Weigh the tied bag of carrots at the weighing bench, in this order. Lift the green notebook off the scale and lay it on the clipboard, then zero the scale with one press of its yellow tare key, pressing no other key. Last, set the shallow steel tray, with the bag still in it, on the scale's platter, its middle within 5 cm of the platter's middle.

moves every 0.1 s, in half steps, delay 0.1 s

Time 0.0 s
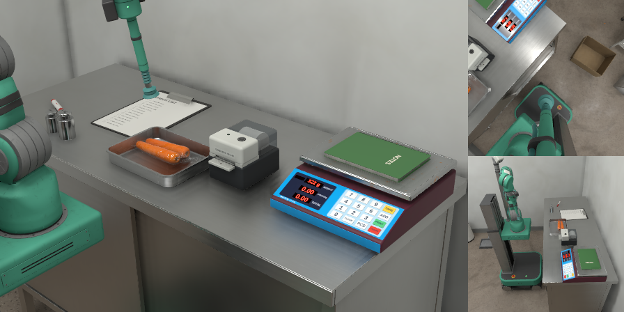C527 R457633569514599506516503401040e364578610

hold
R511502506500498500500
R529508518500496500500
R551514530496488499500
R570520541494476497500
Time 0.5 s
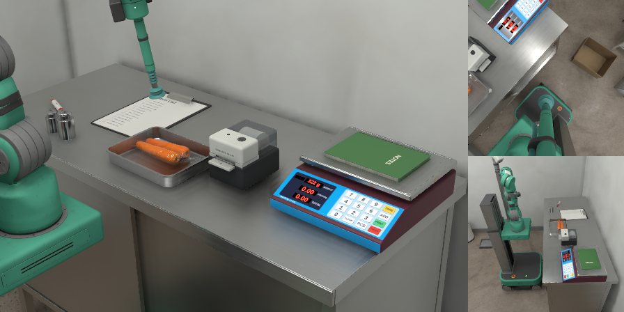C527 R462634571514599505519503402040e365578608

R575522544493468495500
R574520542491464492500
R566518539492464490500
R559518535492466488500
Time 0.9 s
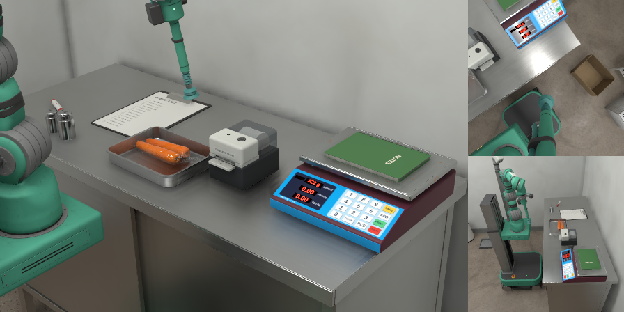C527 R478639581516599502542495409040e373577604

R553516532491466484500
R549514529491466484500
R546512529491468484500
R546512527489468482500
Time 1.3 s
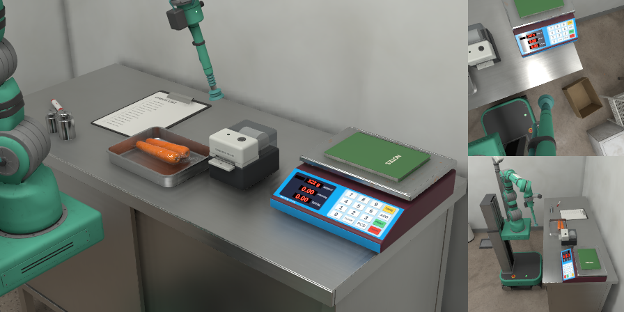C527 R489643587525597500563484424040e376578603

R544512526488468479500
R540512524488470479500
R538512523489470480500
R539510521488470479500
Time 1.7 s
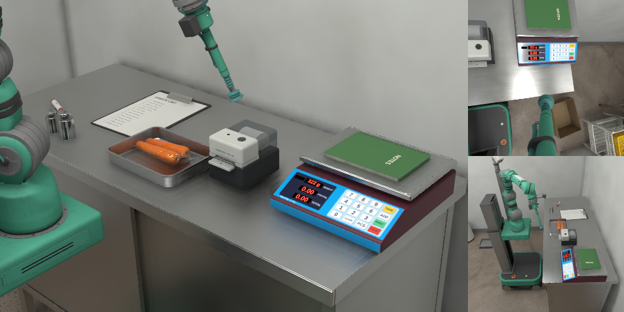C527 R499646593538592499575468443040e374578603

R537512521486472479500
R536512523486472477500
R536512523486472479500
R539514521483470485500
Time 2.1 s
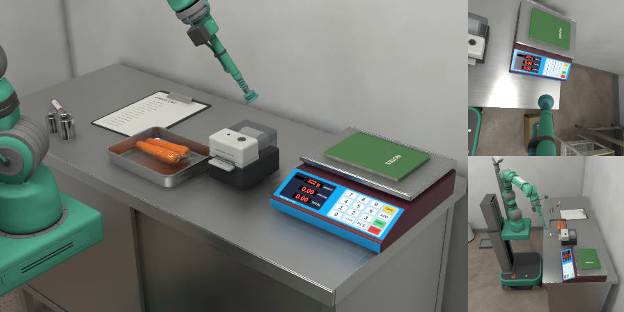C527 R507649598552585499580451464040e371579603

R542514524482468489500
R542516524482468489500
R542514524481468490500
R542516526483468493500
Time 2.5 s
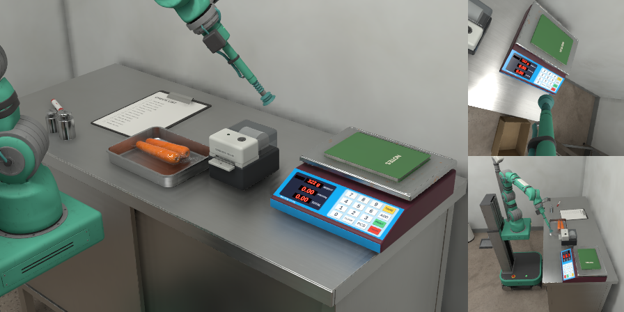C527 R516652603559581500580441491040e374579603

R544516526483468495500
R544516524482468497500
R544518524484466501500
R544518526483466503500
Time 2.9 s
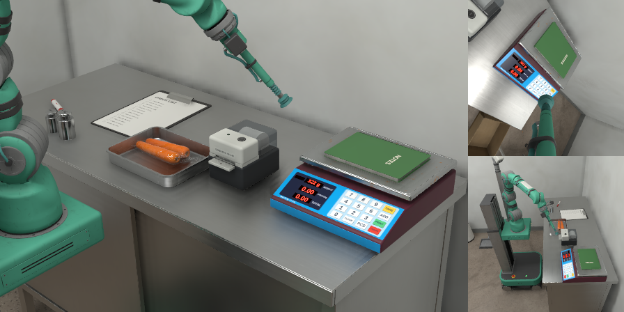C527 R525656608560580504578440519040e383579603

R542516526483466503500
R542518526485466503500
R544520526485466503500
R546522527485466503500
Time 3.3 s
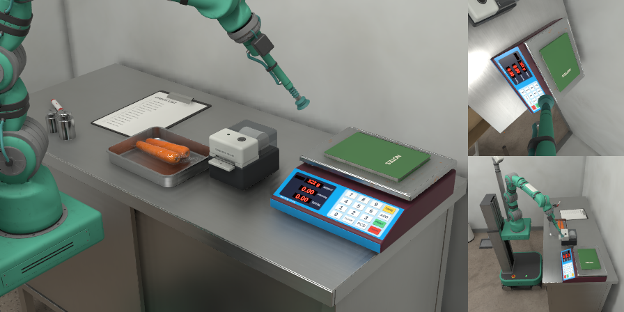C527 R535660614556583509572447545040e396581603

R546522527487466504500
R546522527487466504500
R546522527487466504500
R546526527489466506500
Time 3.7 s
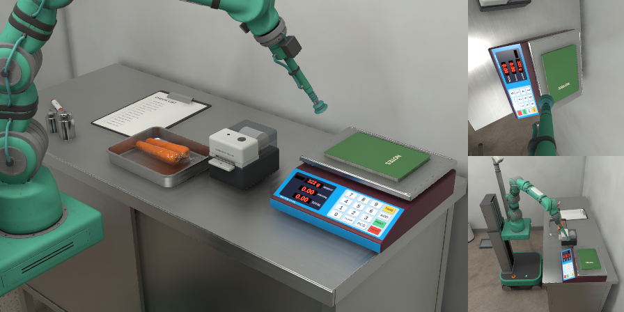C527 R545665620549586514559455568040e410585604

R546528529489466504500
R548528529489468502500
R544528526491470502500
R544530524493472505500
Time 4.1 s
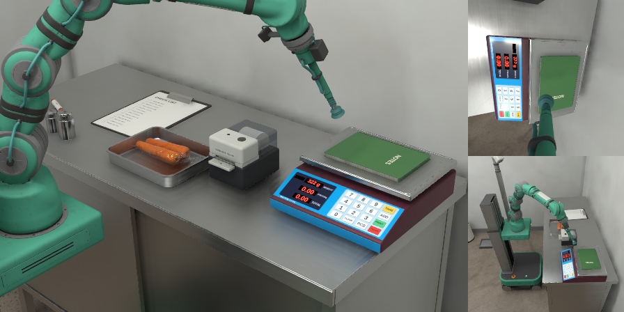C527 R556672626542589517541464584040e426592606

R542532524493474503500
R542536526493476503500
R540536524496478501500
R540540524496480501500
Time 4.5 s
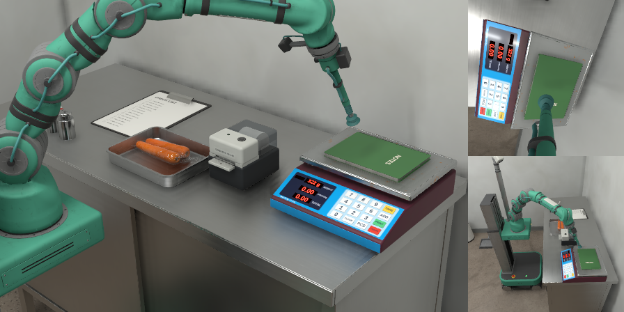C527 R565679631535592520525470592040e441601608

R533534520496486499500
R525528517
R516514511500498498500
hold
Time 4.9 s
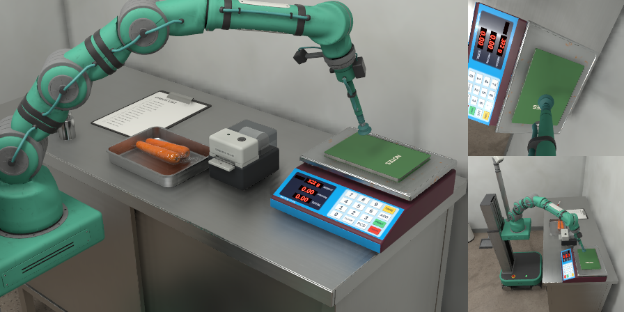C527 R572687635532592521518472594040e451611610

hold
hold
hold
hold
hold
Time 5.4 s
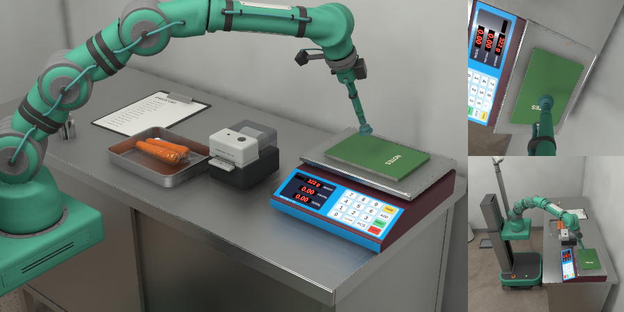C527 R573687636533592521517472594040e452612610

R498494498
hold
R498496500
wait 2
R501512504498500502460
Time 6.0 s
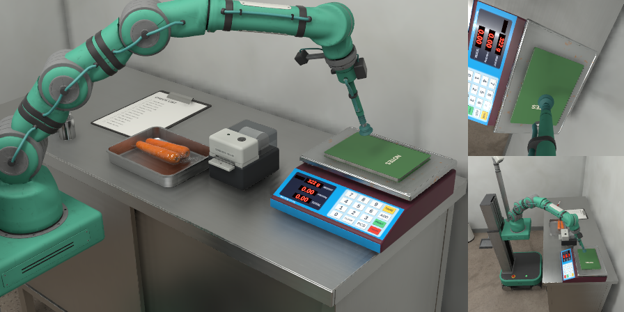C527 R572687635533592521517472594040e452612610

R505526507497500506500
R508538512494500509500
R510542510492500511500
R510544512492500511500
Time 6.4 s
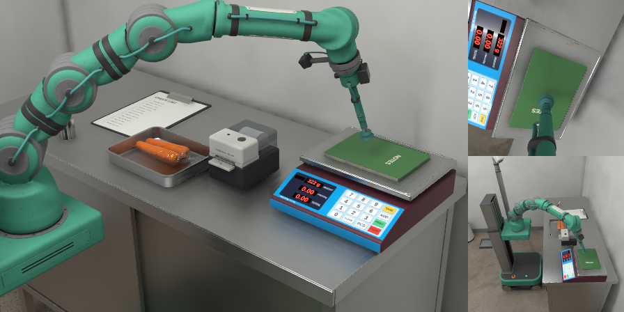C527 R574692637529594519518475595000e456617612

R508540510494500509500
R507536507497500506500
R507534505498500502500
R507532505
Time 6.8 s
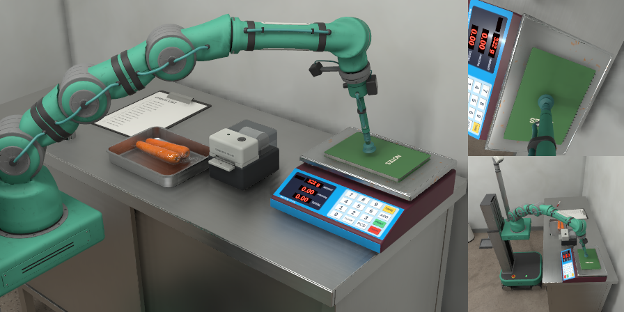C527 R576702639522596515520481596000e464629615

R505528505500500500500
R502520502
hold
hold
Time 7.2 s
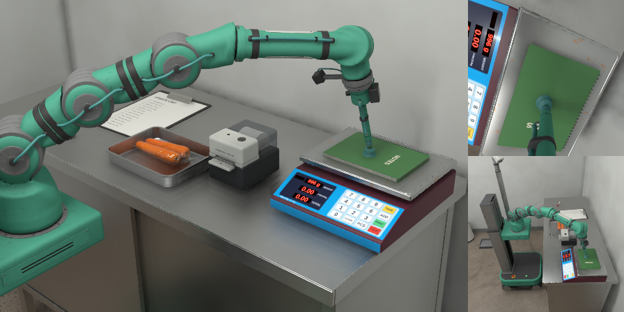C527 R577706640522597514520482596000e466633616

hold
R496494497
R493476495
R491448494
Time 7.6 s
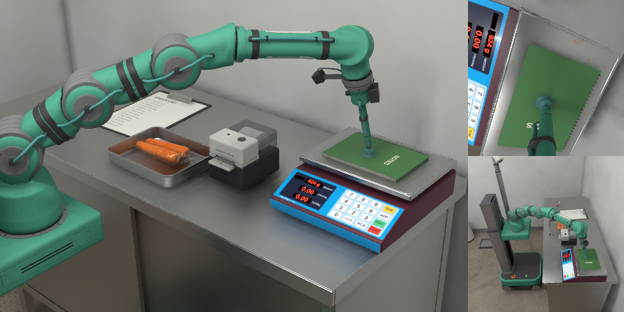C527 R577706640521597513520482596000e466633616

R491428492
R491432492
R493448495
R496470497
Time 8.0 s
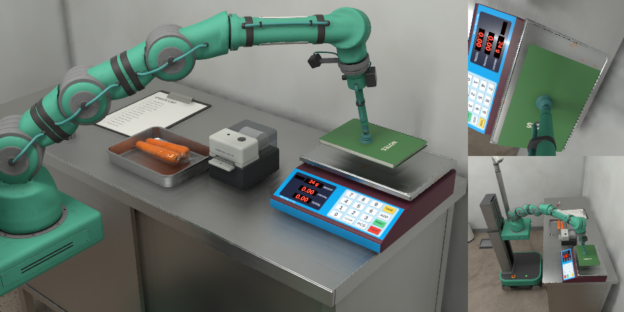C527 R574694638521597514520482596000e463628615

hold
hold
hold
hold
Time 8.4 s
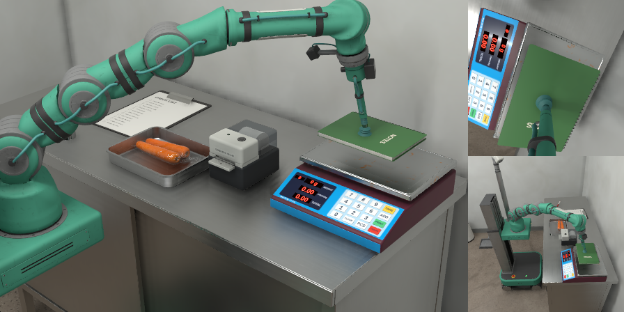C527 R573691637521597514520482596000e463627614

hold
R506498501
R508500501
hold
R504496503503500496500
hold
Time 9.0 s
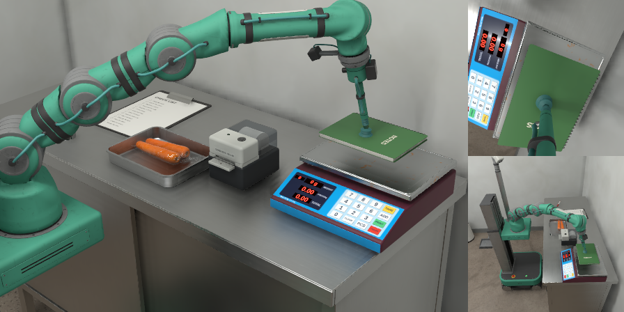C527 R574691638521597514520482596000e463628614

hold
R502480500500500498500
R502462502
R492454509501502496500
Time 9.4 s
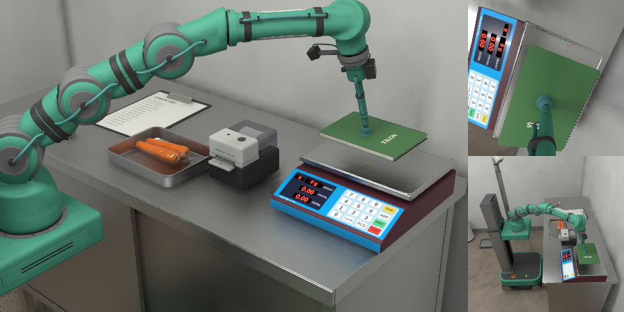C527 R574690638522597514520481596000e463627614

R485462516501504496500
R477466524501504494500
R472476529503504492500
R468480531503506492500
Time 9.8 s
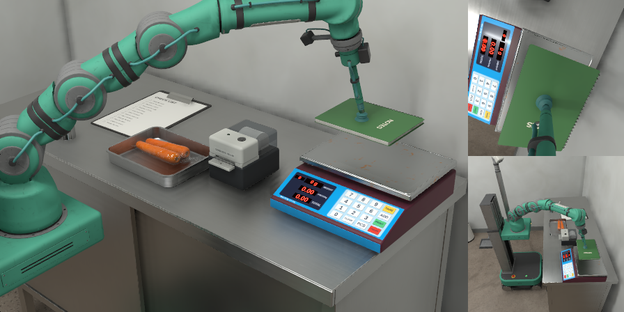C527 R571682641524596514522481596000e458620616

R466482530503506492500
R463486534504506491500
R461488536504506491500
R461488537506508491500
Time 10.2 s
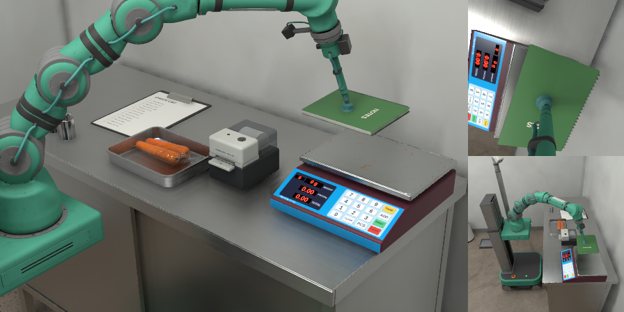C527 R563678648531594515525477594000e446606617

R460490539506508491500
R456490541508508489500
R453490544510508488500
R451490546510510488500
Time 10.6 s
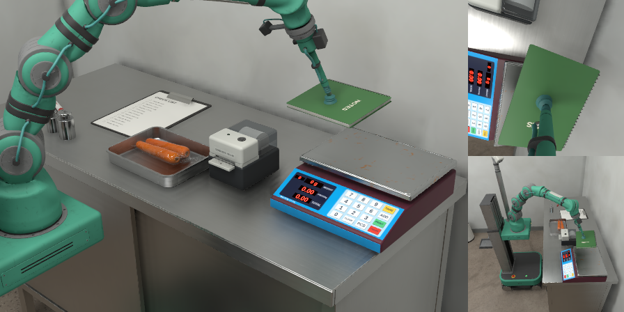C527 R554676656538591516529471591000e432597618

R448492549512510488500
R444492553514510488500
R439494556518512489500
R433494563522514492500
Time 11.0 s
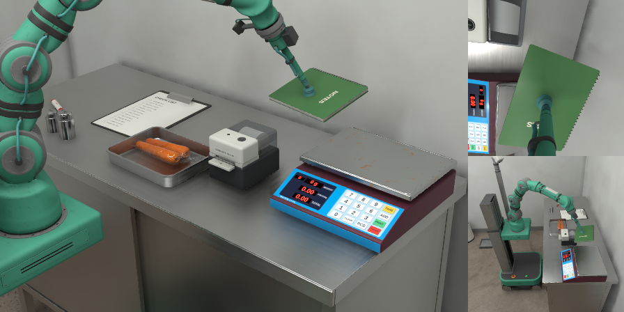C527 R542675667548585521533461586000e417589618

R426494568526514493500
R421494573527514497500
R420496573528516501500
R421496575527516507500
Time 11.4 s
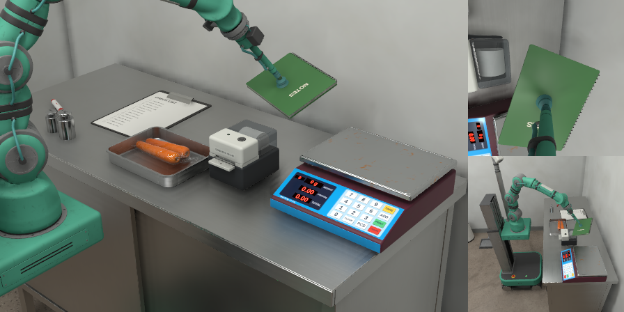C527 R525674681555578529539444573000e403585616

R421498575526514513500
R421498575525514517500
R419498575525514519500
R419498575521516520500
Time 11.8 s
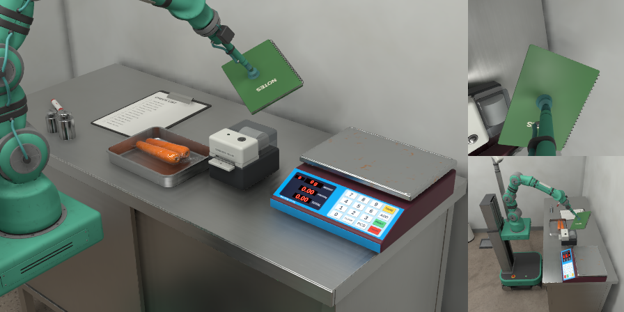C527 R508673698553576538553436556000e394584616

R419500575514516523500
R419502575510518524500
R419504575507520526500
R419504575503520527500
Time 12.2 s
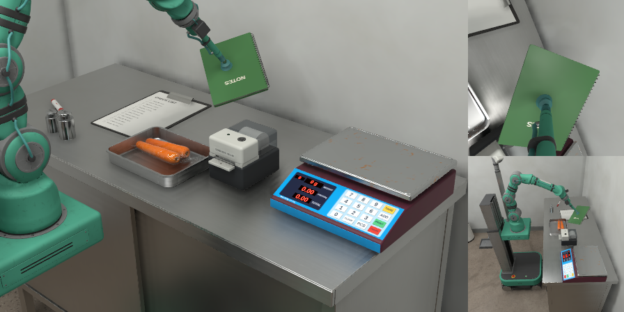C527 R489674714545580540570441540000e392583618

R421506575499520526500
R421510575496522524500
R421512575494522523500
R424516571490522521500
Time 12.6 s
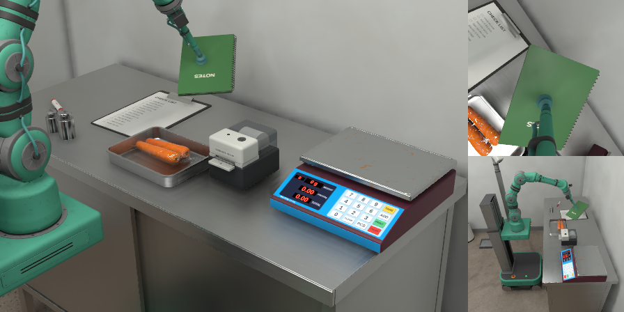C527 R472675730534588534586456527000e394585628

R429518566489520518500
R434520561487518514500
R441520556488518510500
R444524551486518510500
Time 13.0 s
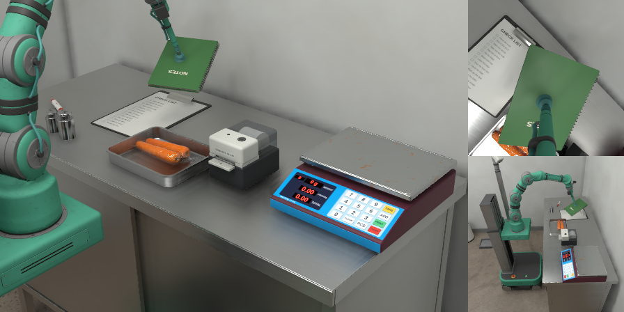C527 R456679744525595521595472516000e396590643

R449526547486516508500
R453530544487514506500
R456530543487514504500
R458532541487512504500
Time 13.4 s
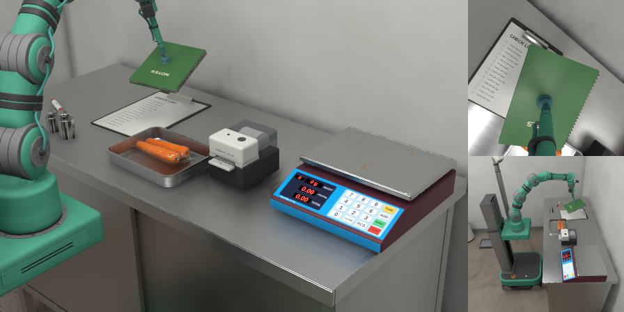C527 R444685755520598508598479506000e397599659

R461536537487512504500
R465542534487512502500
R468544533488510500500
R470550529488510500500
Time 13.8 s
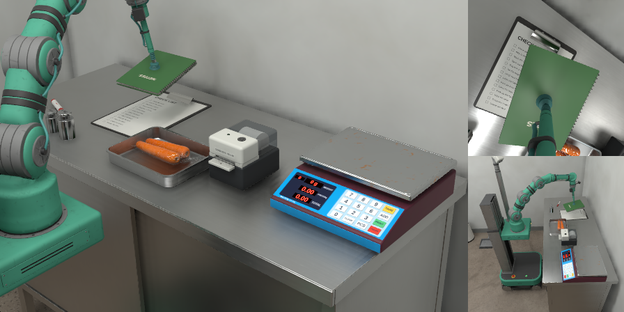C527 R435694763518598497598482498000e396610673

R473556526490510500500
R478566520488510500500
R483574515488510500500
R490588510488510498500
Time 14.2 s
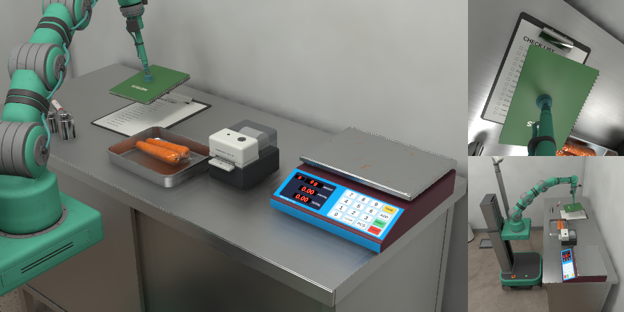C527 R429706769516598488598483492000e395624685

R497592506490510498500
R500580500
R502558498
R502534500500500498500
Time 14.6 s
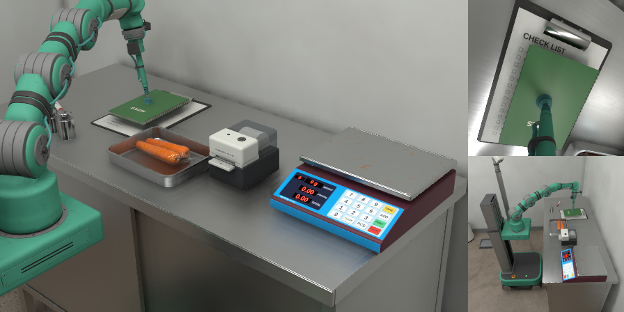C527 R427726770515597480597482487000e396639692

R500526500
R500514500
hold
hold
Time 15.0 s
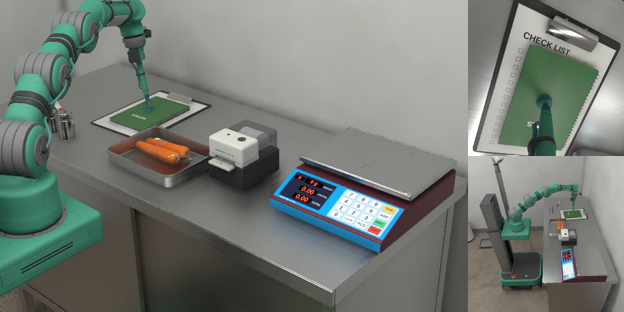C527 R428730770516597481597482487000e396640693

R500516498496500499530
hold
hold
R500514498498500500500
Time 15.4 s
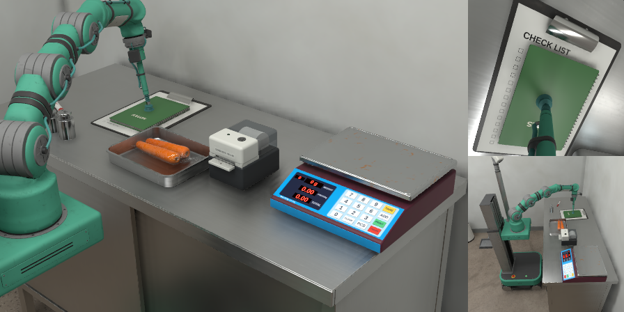C527 R428730770515597480597482487040e396641693

hold
hold
R499492496
R498474500
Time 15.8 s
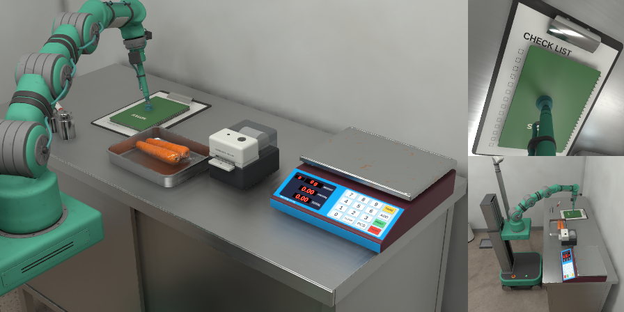C527 R428731771515597480597482487040e396641693

R495446503502500498500
R493416505506500499500
R496400501510500500500
R504412491512500500500
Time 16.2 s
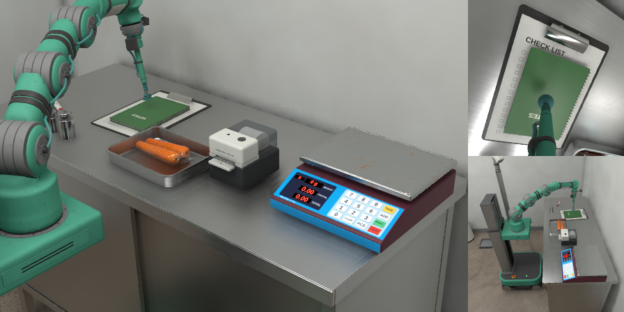C527 R426718772516597483597482487040e395636691

R511426482512498500500
R517438475510498500500
R522450469510500500500
R525458466511500498500
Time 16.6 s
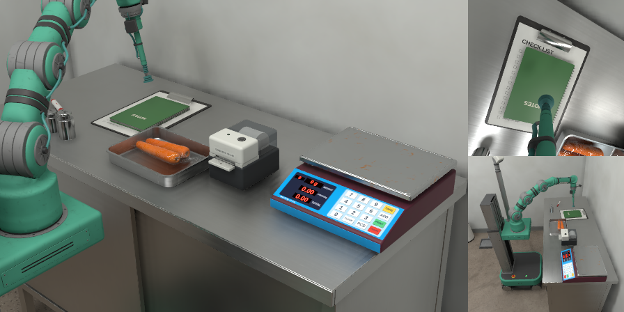C527 R429703768516598492597483486040e395621682

R525462464511500498500
R527466462511498498500
R530468459511498498500
R532470457511500498500
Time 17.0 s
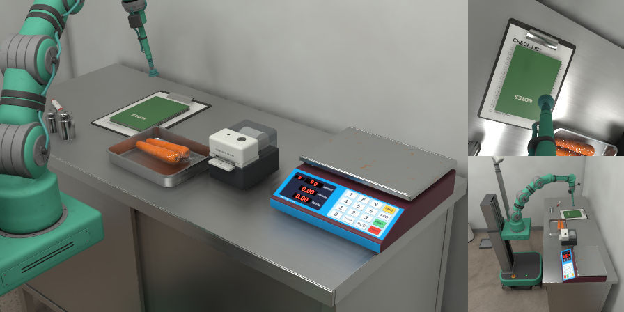C527 R435696761518598500597482485040e395608670

R535474456513500498500e501450439
R535476454513498496500e500452435
R535476452513498496500e498458433
R536480450513500496500e496464432
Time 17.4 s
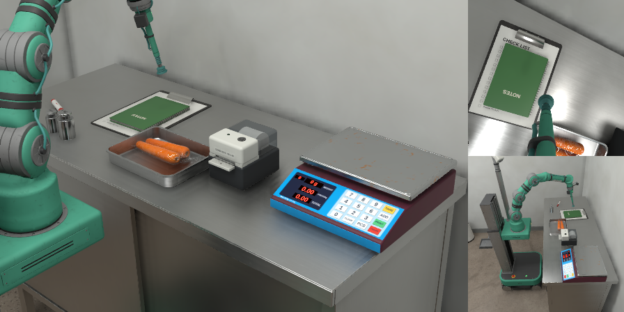C527 R442691751520597510597481484040e395597656

R540478446513500494500e495464430
R543480443514498492500e493468430
R545482441514498492500e489472429
R546484437516500493500e487474428
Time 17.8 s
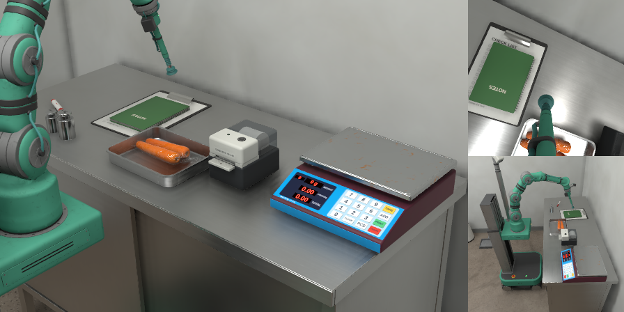C527 R451687739524595521596479483040e394590641

R551484432516500491500
R556484427514500488500
R559486421513500486500
R562488418513500484500
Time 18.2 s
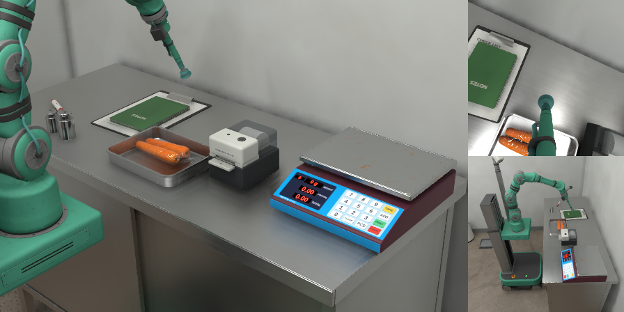C527 R463684724531589532595474481040e390584625

R565488414511502484500
R567490413509502483500
R569494413505502485500
R569494411503504484500
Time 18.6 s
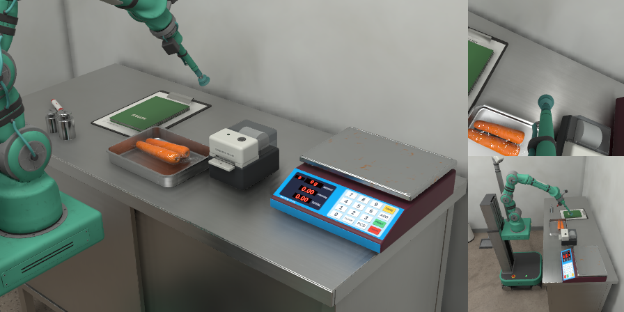C527 R477682706541582540591465478040e385583611

R567494413499504486500
R567496413494504487500
R569498413492506488500
R567500411488506490500
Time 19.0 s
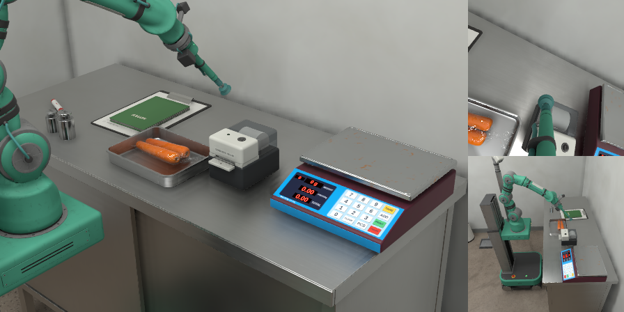C527 R491681687550578538587456476040e382583606

R567500411487506492500
R569500413487506492500
R569500413485506491500
R569498411485506491500
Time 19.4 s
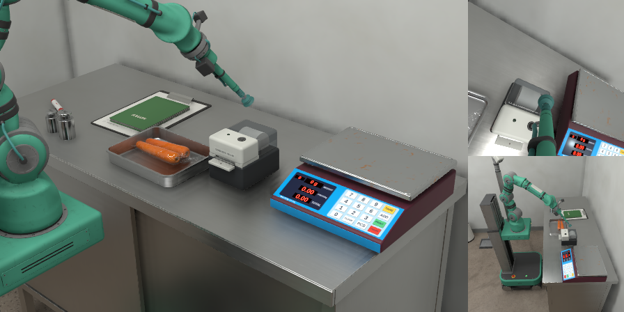C527 R506681668556578529583449477040e384583606

R569500411487508494500
R567502413487508494500
R569502413487506494500
R569502413487506494500
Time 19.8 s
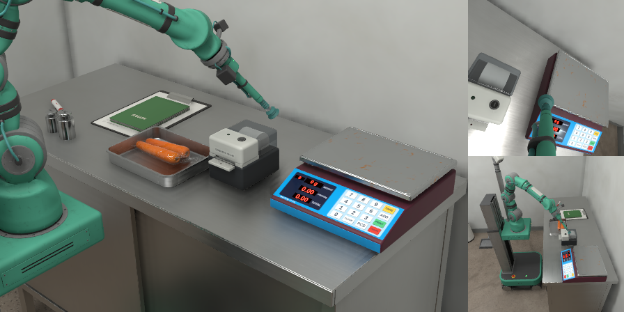C527 R521682649560577520580443479040e390583607

R569504413489506494500
R569504413489504494500
R571506413487504495500
R571506415489506496500
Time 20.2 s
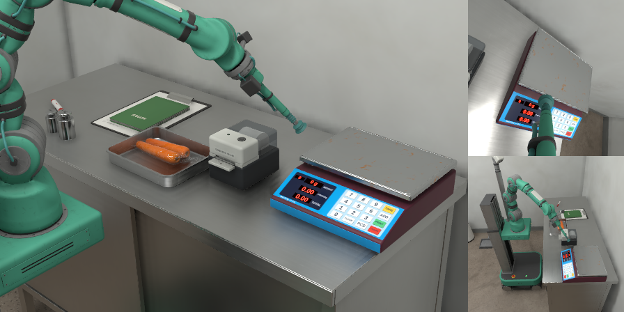C527 R536683630563577512577439482040e399585607

R570508417491506496500
R571508415491504494500
R570510417
R570512419
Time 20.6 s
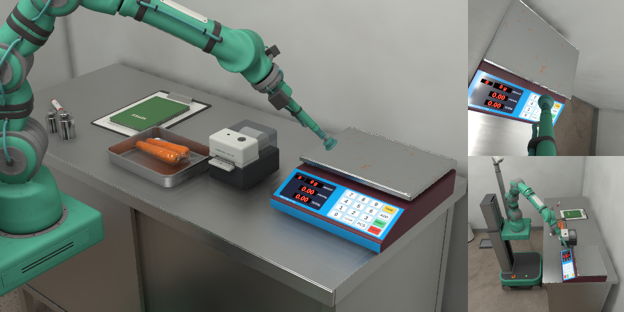C527 R552685611565576505575436484040e412589605

R569516423504500499500
R566520431510498500500
R562524440512496500500
R558526452510496500500
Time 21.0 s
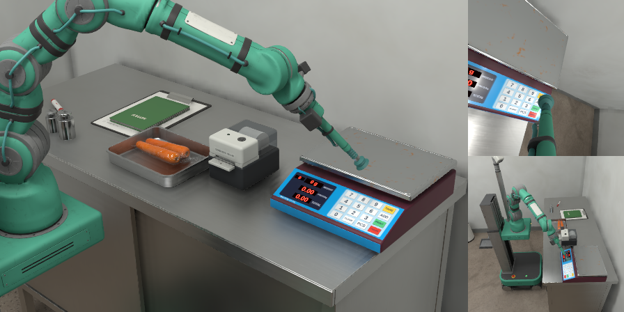C527 R566689595564576510576438481040e426595598

R551534467510496500500
R542540481508496499500
R533544496506498499500
R525542509
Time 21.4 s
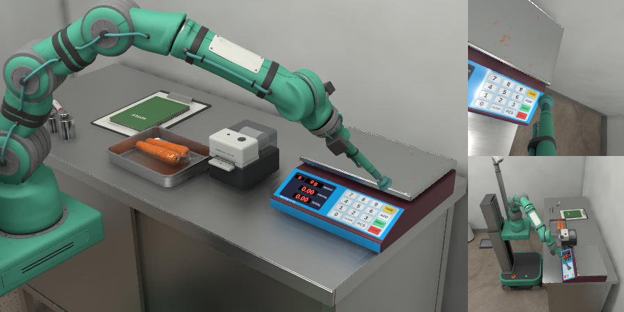C527 R577697589563576517578440480040e439605592

R514530511
R505512505
hold
hold
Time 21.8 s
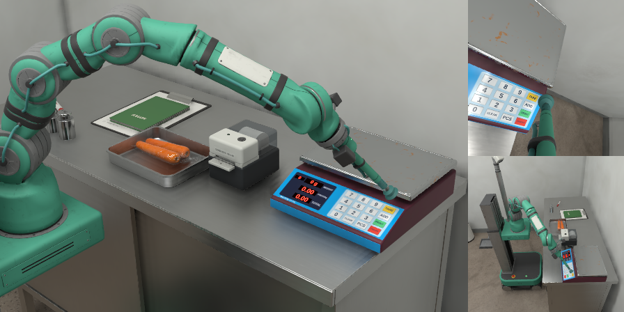C527 R580703590563575517577440479040e443610592

hold
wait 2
R496496501
hold
hold
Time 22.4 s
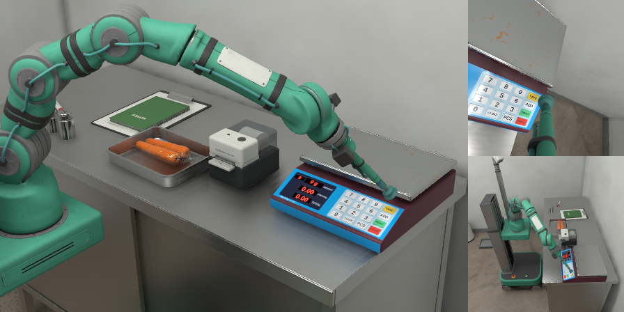C527 R580703590563575517577440479040e443610592

hold
R503510505
R509524508
R515536509
R517538509
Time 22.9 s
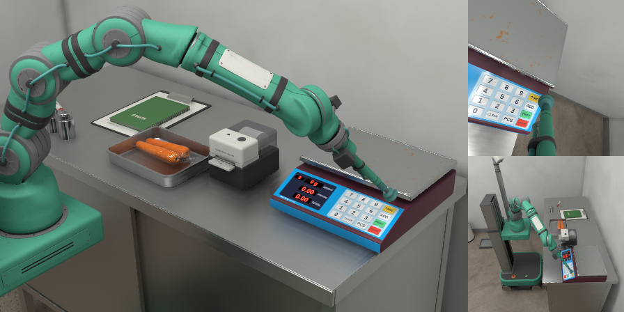C527 R581706591563575517577440479040e444611592

R514532511
R511524508
R507518505
R507518505
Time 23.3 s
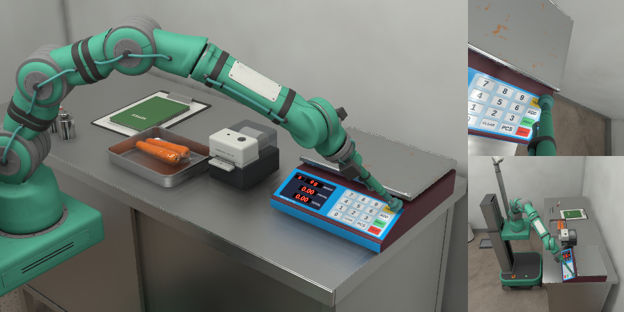C527 R584713593563576517577440479040e449616592

R503512505
hold
hold
R490486498
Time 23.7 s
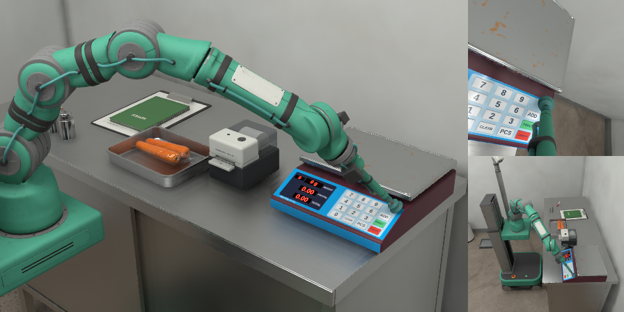C527 R585715593564575517577440479040e450617592

R479466492498500500500
R468446496496502499500
R458438505494502499500
R452442520490504498500
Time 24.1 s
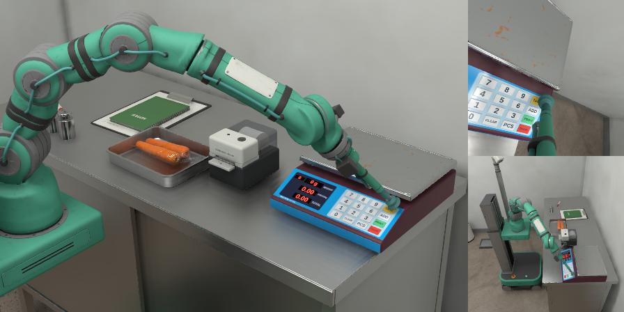C527 R581709592564575516577439479040e445612593

R447452533488504498500
R445460545486504497500
R444464551486506497500
R438466562
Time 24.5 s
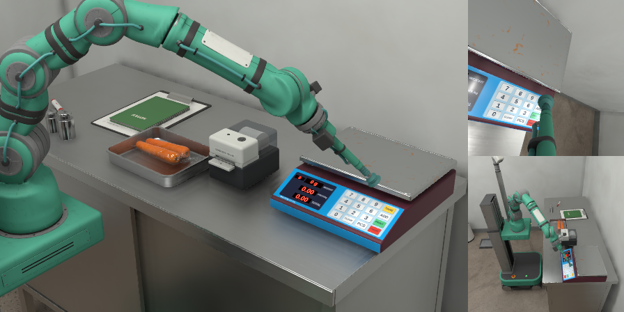C527 R570698599566575508575436482040e433600599

R432466573496502501500
R429470578502500502500
R428474582508498503500
R430478583509496506500
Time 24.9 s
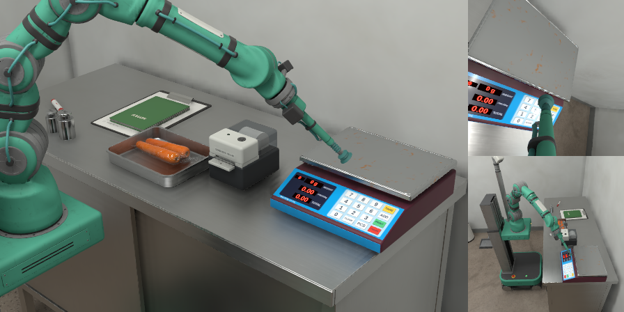C527 R556691614567574504574434483040e419592605

R431478585509496506500
R431480585511496506500
R429482587511494506500
R428482584511494506500
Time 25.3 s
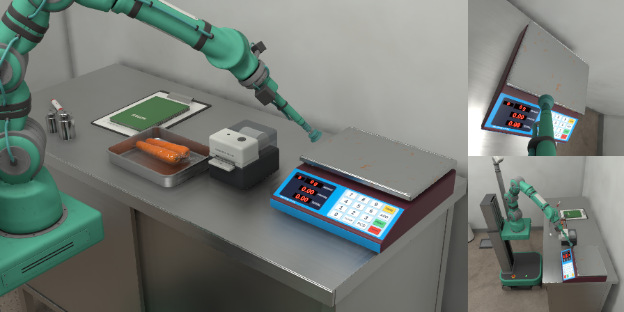C527 R541687632565575511576438481040e406587608

R426482582511496506500
R424484580513496506500
R420486579513494506500
R417488574511494506500
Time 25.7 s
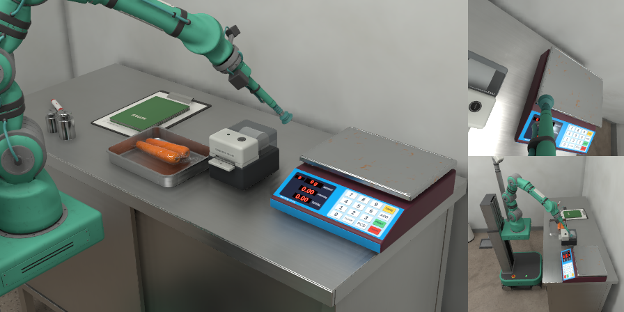C527 R525683650562576519578442478040e395584609

R414488572511494508500
R410490567511494508500
R408490560511494508500
R402494555510494512500
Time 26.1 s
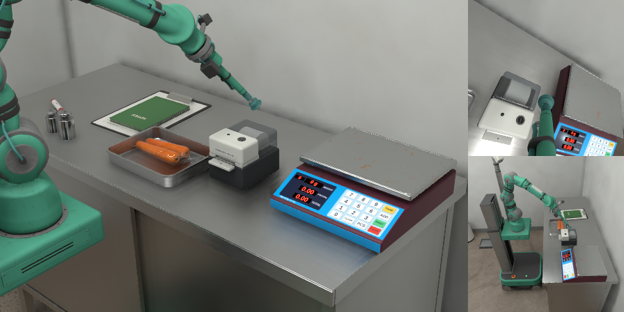C527 R506681666558577527581447477040e384582606

R401496549510494514500
R401498541503496519500
R400498532495496528500
R400502524490496533500
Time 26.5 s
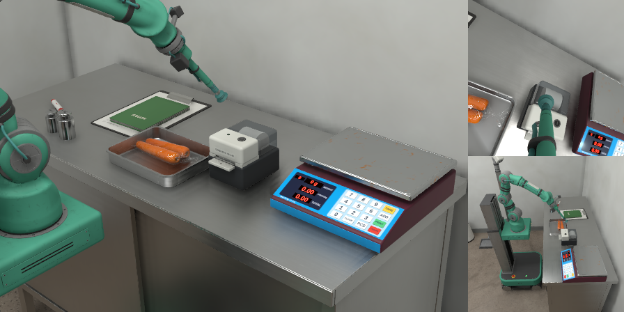C527 R485680677550580533587456477040e374582601

R397506518485496536500
R394512513482498531500
R392518511483498527500
R395528509486498520500
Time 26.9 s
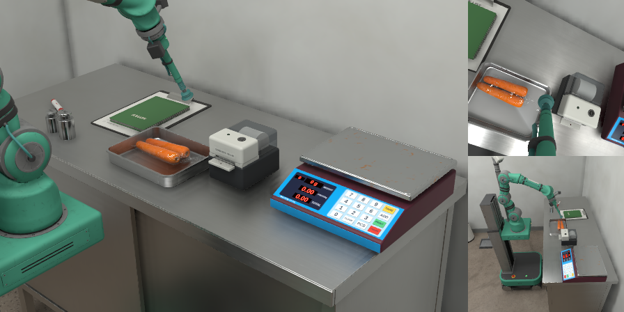C527 R462682681530592525595474481040e373581599

R401540508489500514500
R411558506492500509500
R426574507
R448588505
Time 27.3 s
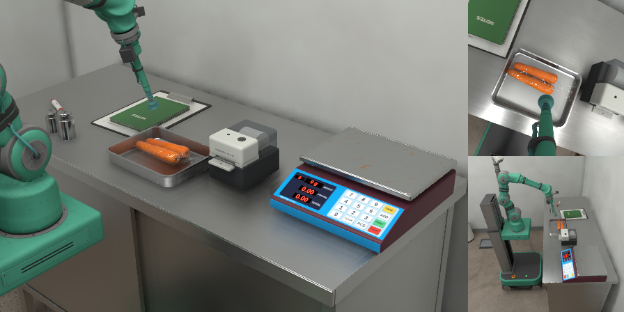C527 R440691683521596516597482484040e373581597

R473596501500500502500
R490584500
R498562500
R500532500
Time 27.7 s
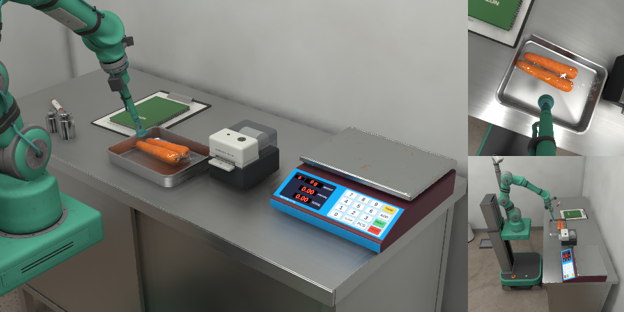C527 R433710684520597515597482484040e377583603

R500510500
hold
hold
hold
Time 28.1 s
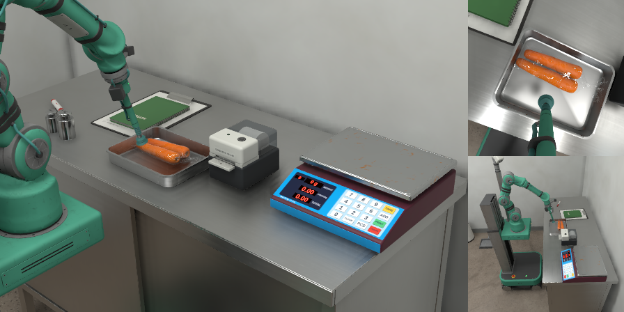C527 R433715684520597516597482484040e378584605

hold
R502498498
hold
R502500498
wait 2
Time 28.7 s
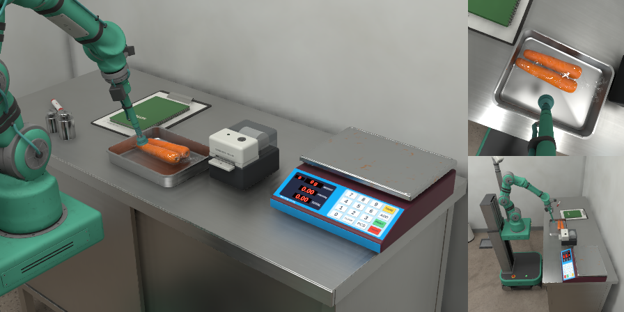C527 R433715684520597516597482484040e378584605

hold
R501514504500500500460e510498514
R505534507e519502530
R508554512e527510542
R510562512e529514550
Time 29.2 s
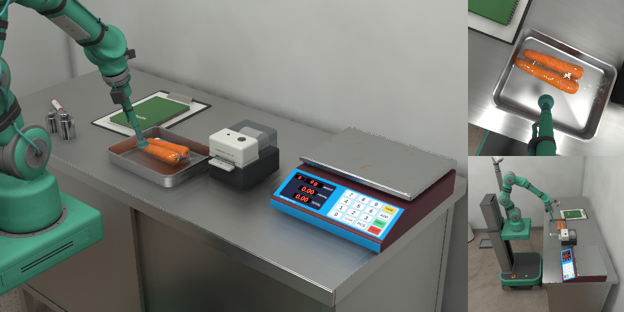C527 R433718685520597516597482484040e380584608

R508556510
R509544508
R507534505
R505526505
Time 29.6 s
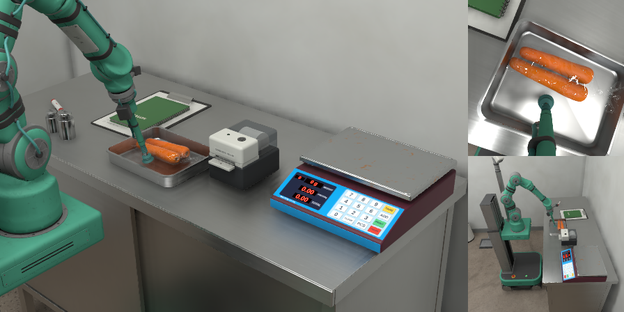C527 R435730687520597515597483484000e386587618

R504524503
R504522501
R502516498
hold
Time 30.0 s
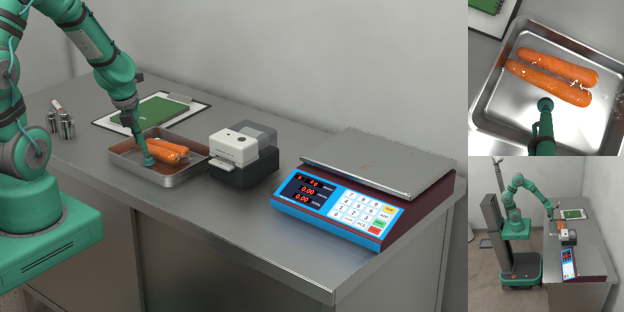C527 R437735688520597516597483484000e389589622

hold
R499494496
R499476496
R502452502
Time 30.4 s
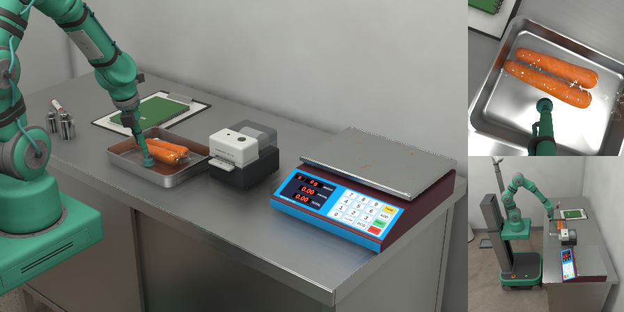C527 R436735688519597515597483484000e389589622

R503436505
R502422500
R502416500
R502430500
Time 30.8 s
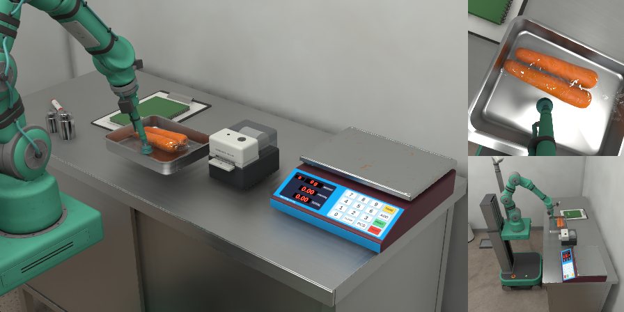C527 R436723688519597515597483484000e384585615

R504452503
R504474503
R502488500
R502496500
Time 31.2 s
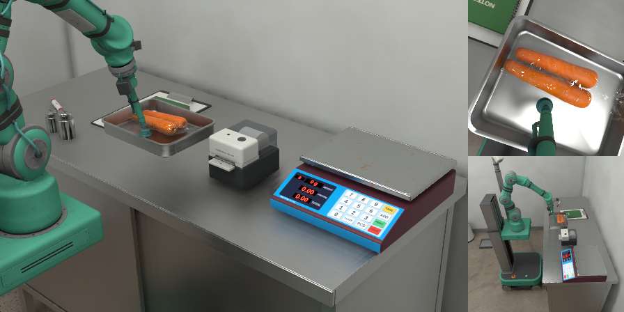C527 R436712688519597515597483484000e381583609

R502496500503500496500
hold
R502498500503500496500
hold
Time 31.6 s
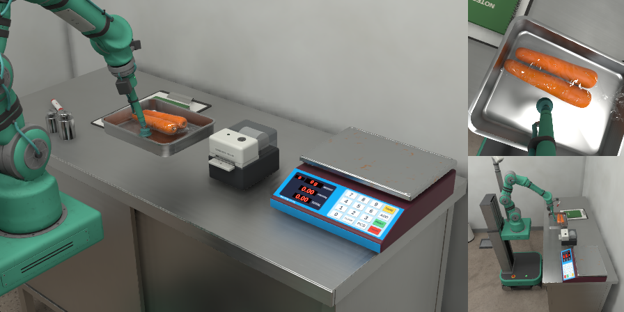C527 R436712688520597515597483484000e381583609

R502496502503500496500
hold
R500498500
R500496500
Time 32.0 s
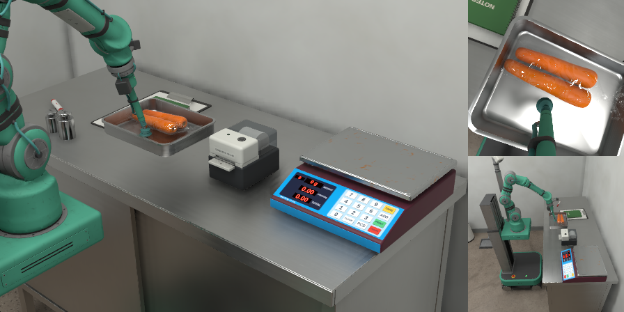C527 R436712688520597516597482484000e380583609

R502480500
R504460501
R506442499
R515432495
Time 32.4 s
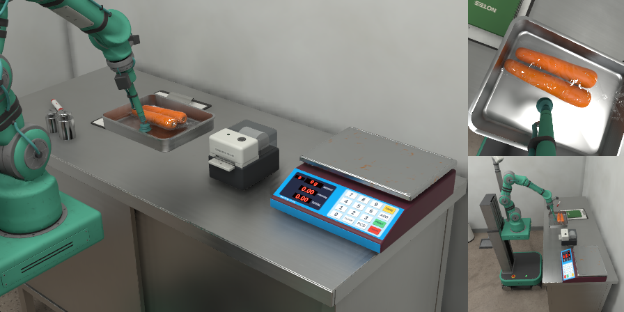C527 R437707688520597516597482484000e379582607

R537430486
R559434480
R580444472
R594456466
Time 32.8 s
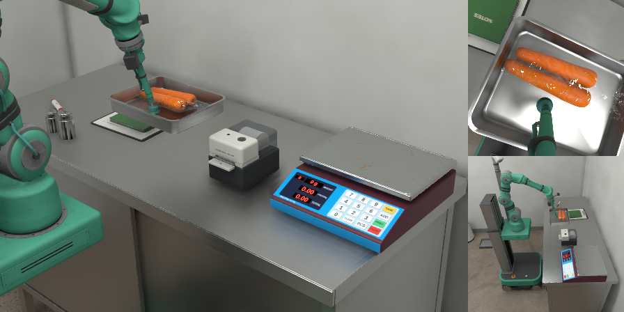C527 R446693684520597517597483484000e376581602

R600466464
R603474462
R605480462
R605486460
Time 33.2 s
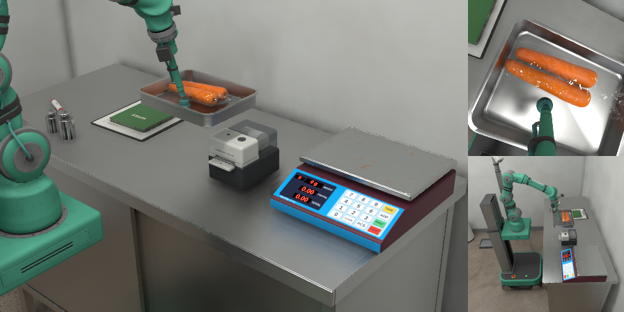C527 R467686676519597517597483484000e381580606

R605488460
R605490462501502494500
R605492462
R603494460
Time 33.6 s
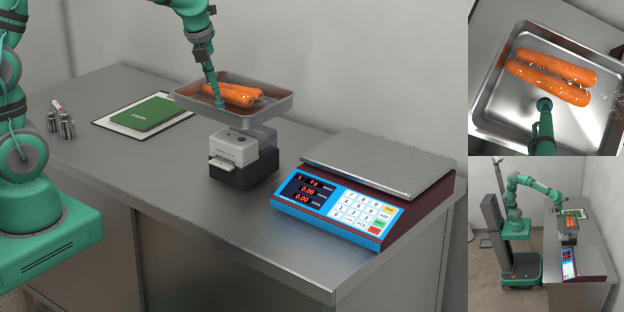C527 R490685667520597516597483484000e392581611

R603496460501502496500
R605498462
R602498464
R598500465
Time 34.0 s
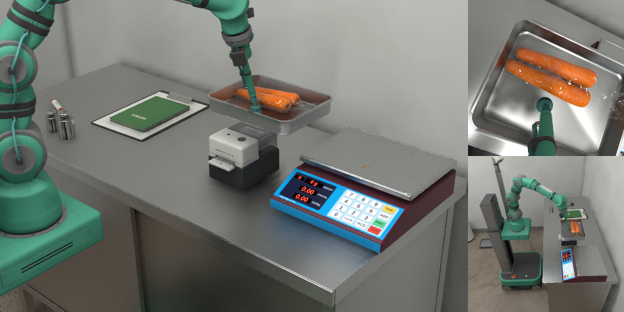C527 R512685658520597516597483483000e408585614

R594500466
R589502468
R587504469
R585506471
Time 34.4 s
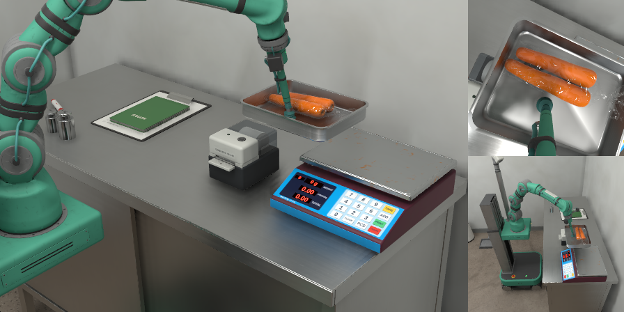C527 R532685651520597516597483483000e424592615

R578508474
R576508475
R573512477
R571514477
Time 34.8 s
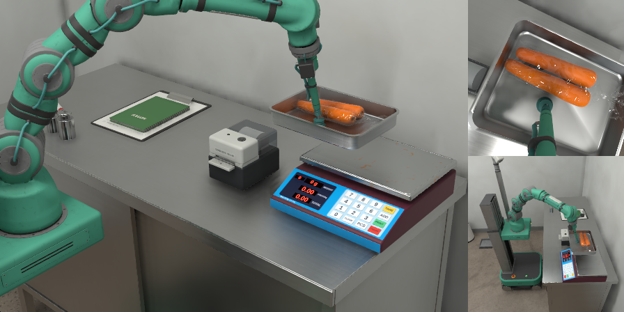C527 R549688645520597516597483483000e438601615

R567516480
R562518483
R560526485
R557530486
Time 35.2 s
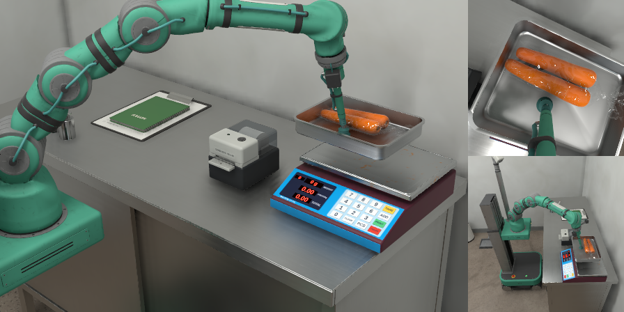C527 R563693640520597516597483483000e451612614

R550540493
R541546497
R528546501
R517540505
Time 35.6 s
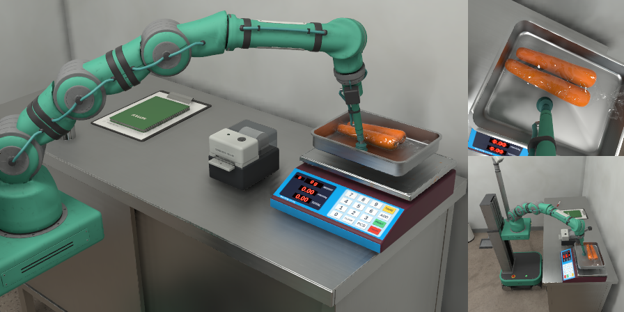C527 R572703639520597516597483483000e461625614

R509532506
R508522503
R504514501
hold
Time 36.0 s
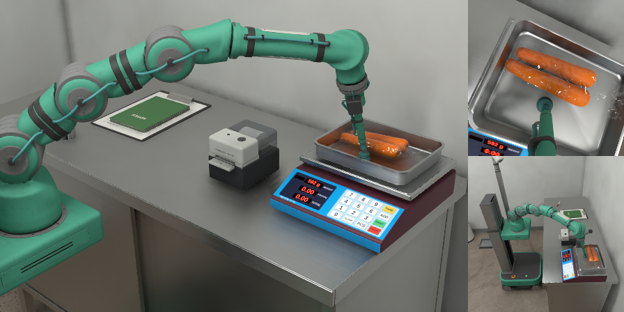C527 R574708640521596516597482483000e463629615

hold
R504516503500502502530
hold
R502516502500500500500
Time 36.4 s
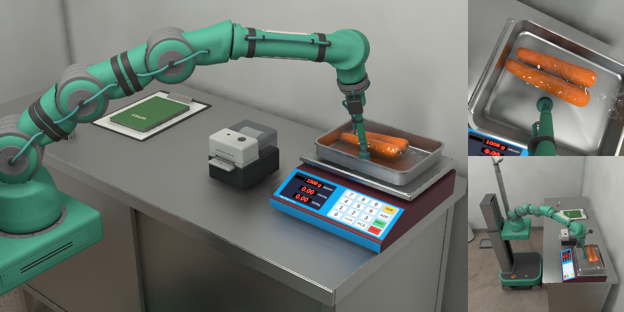C527 R574708640520597515597483482000e464630615

hold
hold
R498504500
R494494497
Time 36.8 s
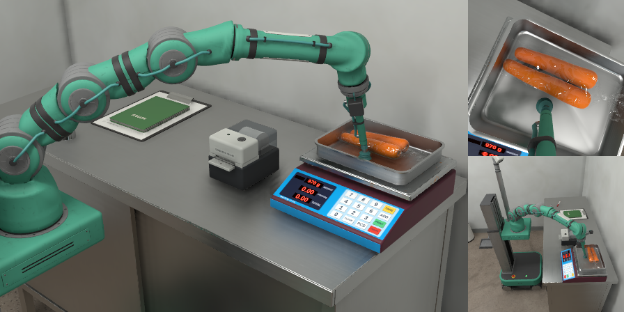C527 R575709640521597515597482482040e464630615

R491476494
R485456491500500498500
R484444489499500494500
R481440490500502490500
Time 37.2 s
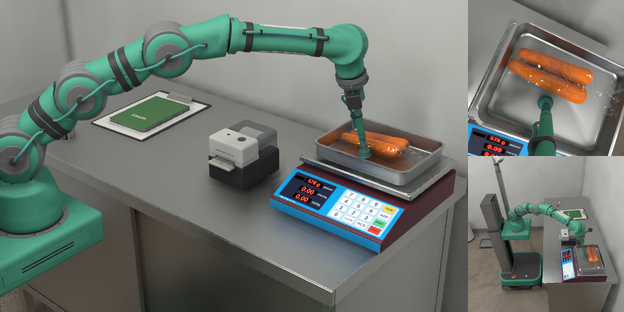C527 R573703639522596516597481482040e462626614

R479452492498502487500
R479458492499502486500
R479462494499502486500
R479462494499500486500
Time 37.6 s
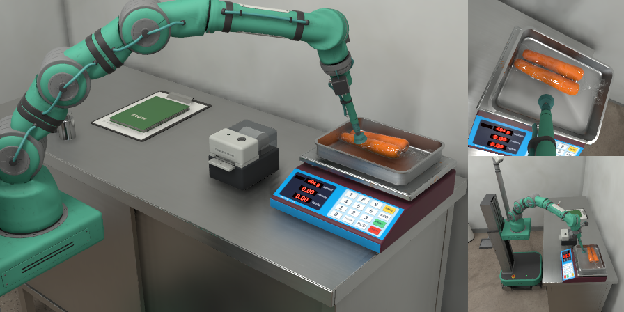C527 R569693637532594514594471481040e451612613

R479464494499500484500
R477464494499502482500
R475466493497502481500
R472464495497502483500
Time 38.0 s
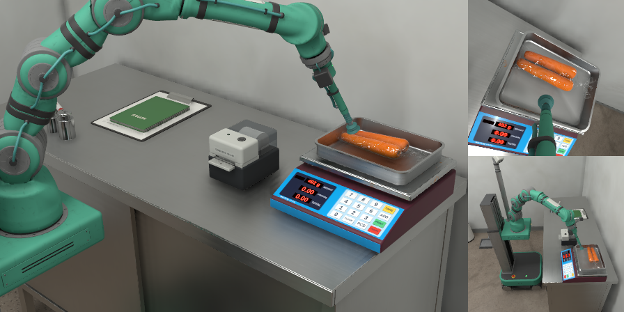C527 R565685636544589513589458481040e439601612

R469464494499502484500
R467464494499502482500
R463464493499502484500
R465468493498502487500
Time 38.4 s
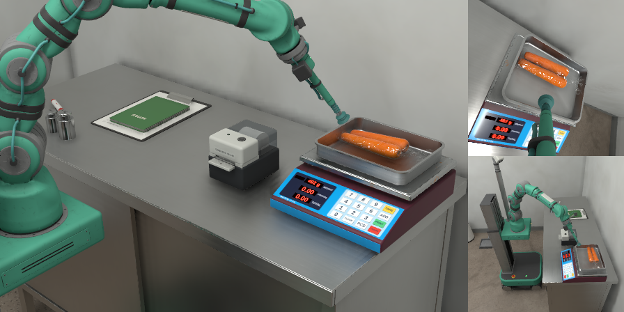C527 R558678634556582512582446480040e424593610

R473474493498500491500
R481484494499500496500
hold
hold
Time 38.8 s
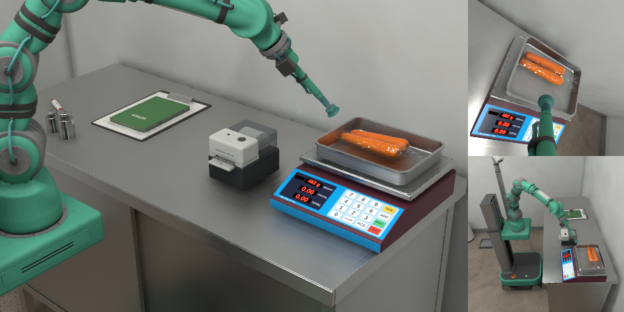C527 R552673633561578511578441480040e414588609

hold
hold
hold
hold
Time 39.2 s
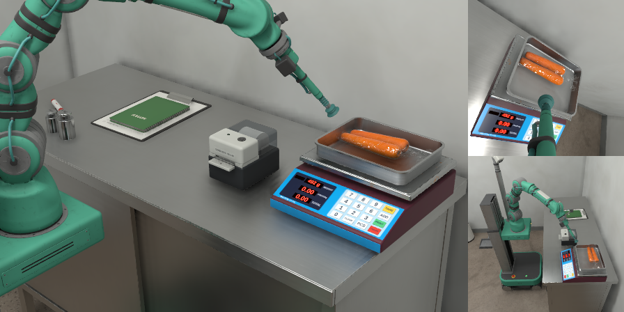C527 R553673633561578511579441480040e414588609

R498498500
hold
hold
R498498500
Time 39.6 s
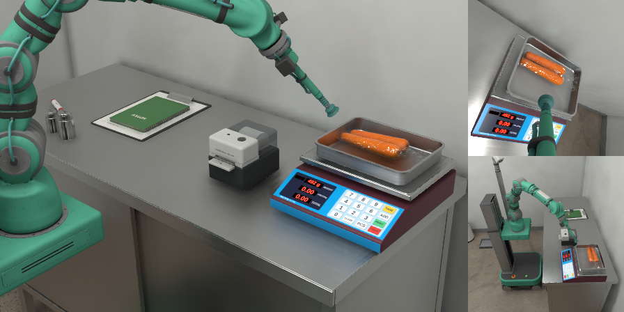C527 R552673633561578511579441480040e414588609

hold
hold
hold
hold
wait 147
done
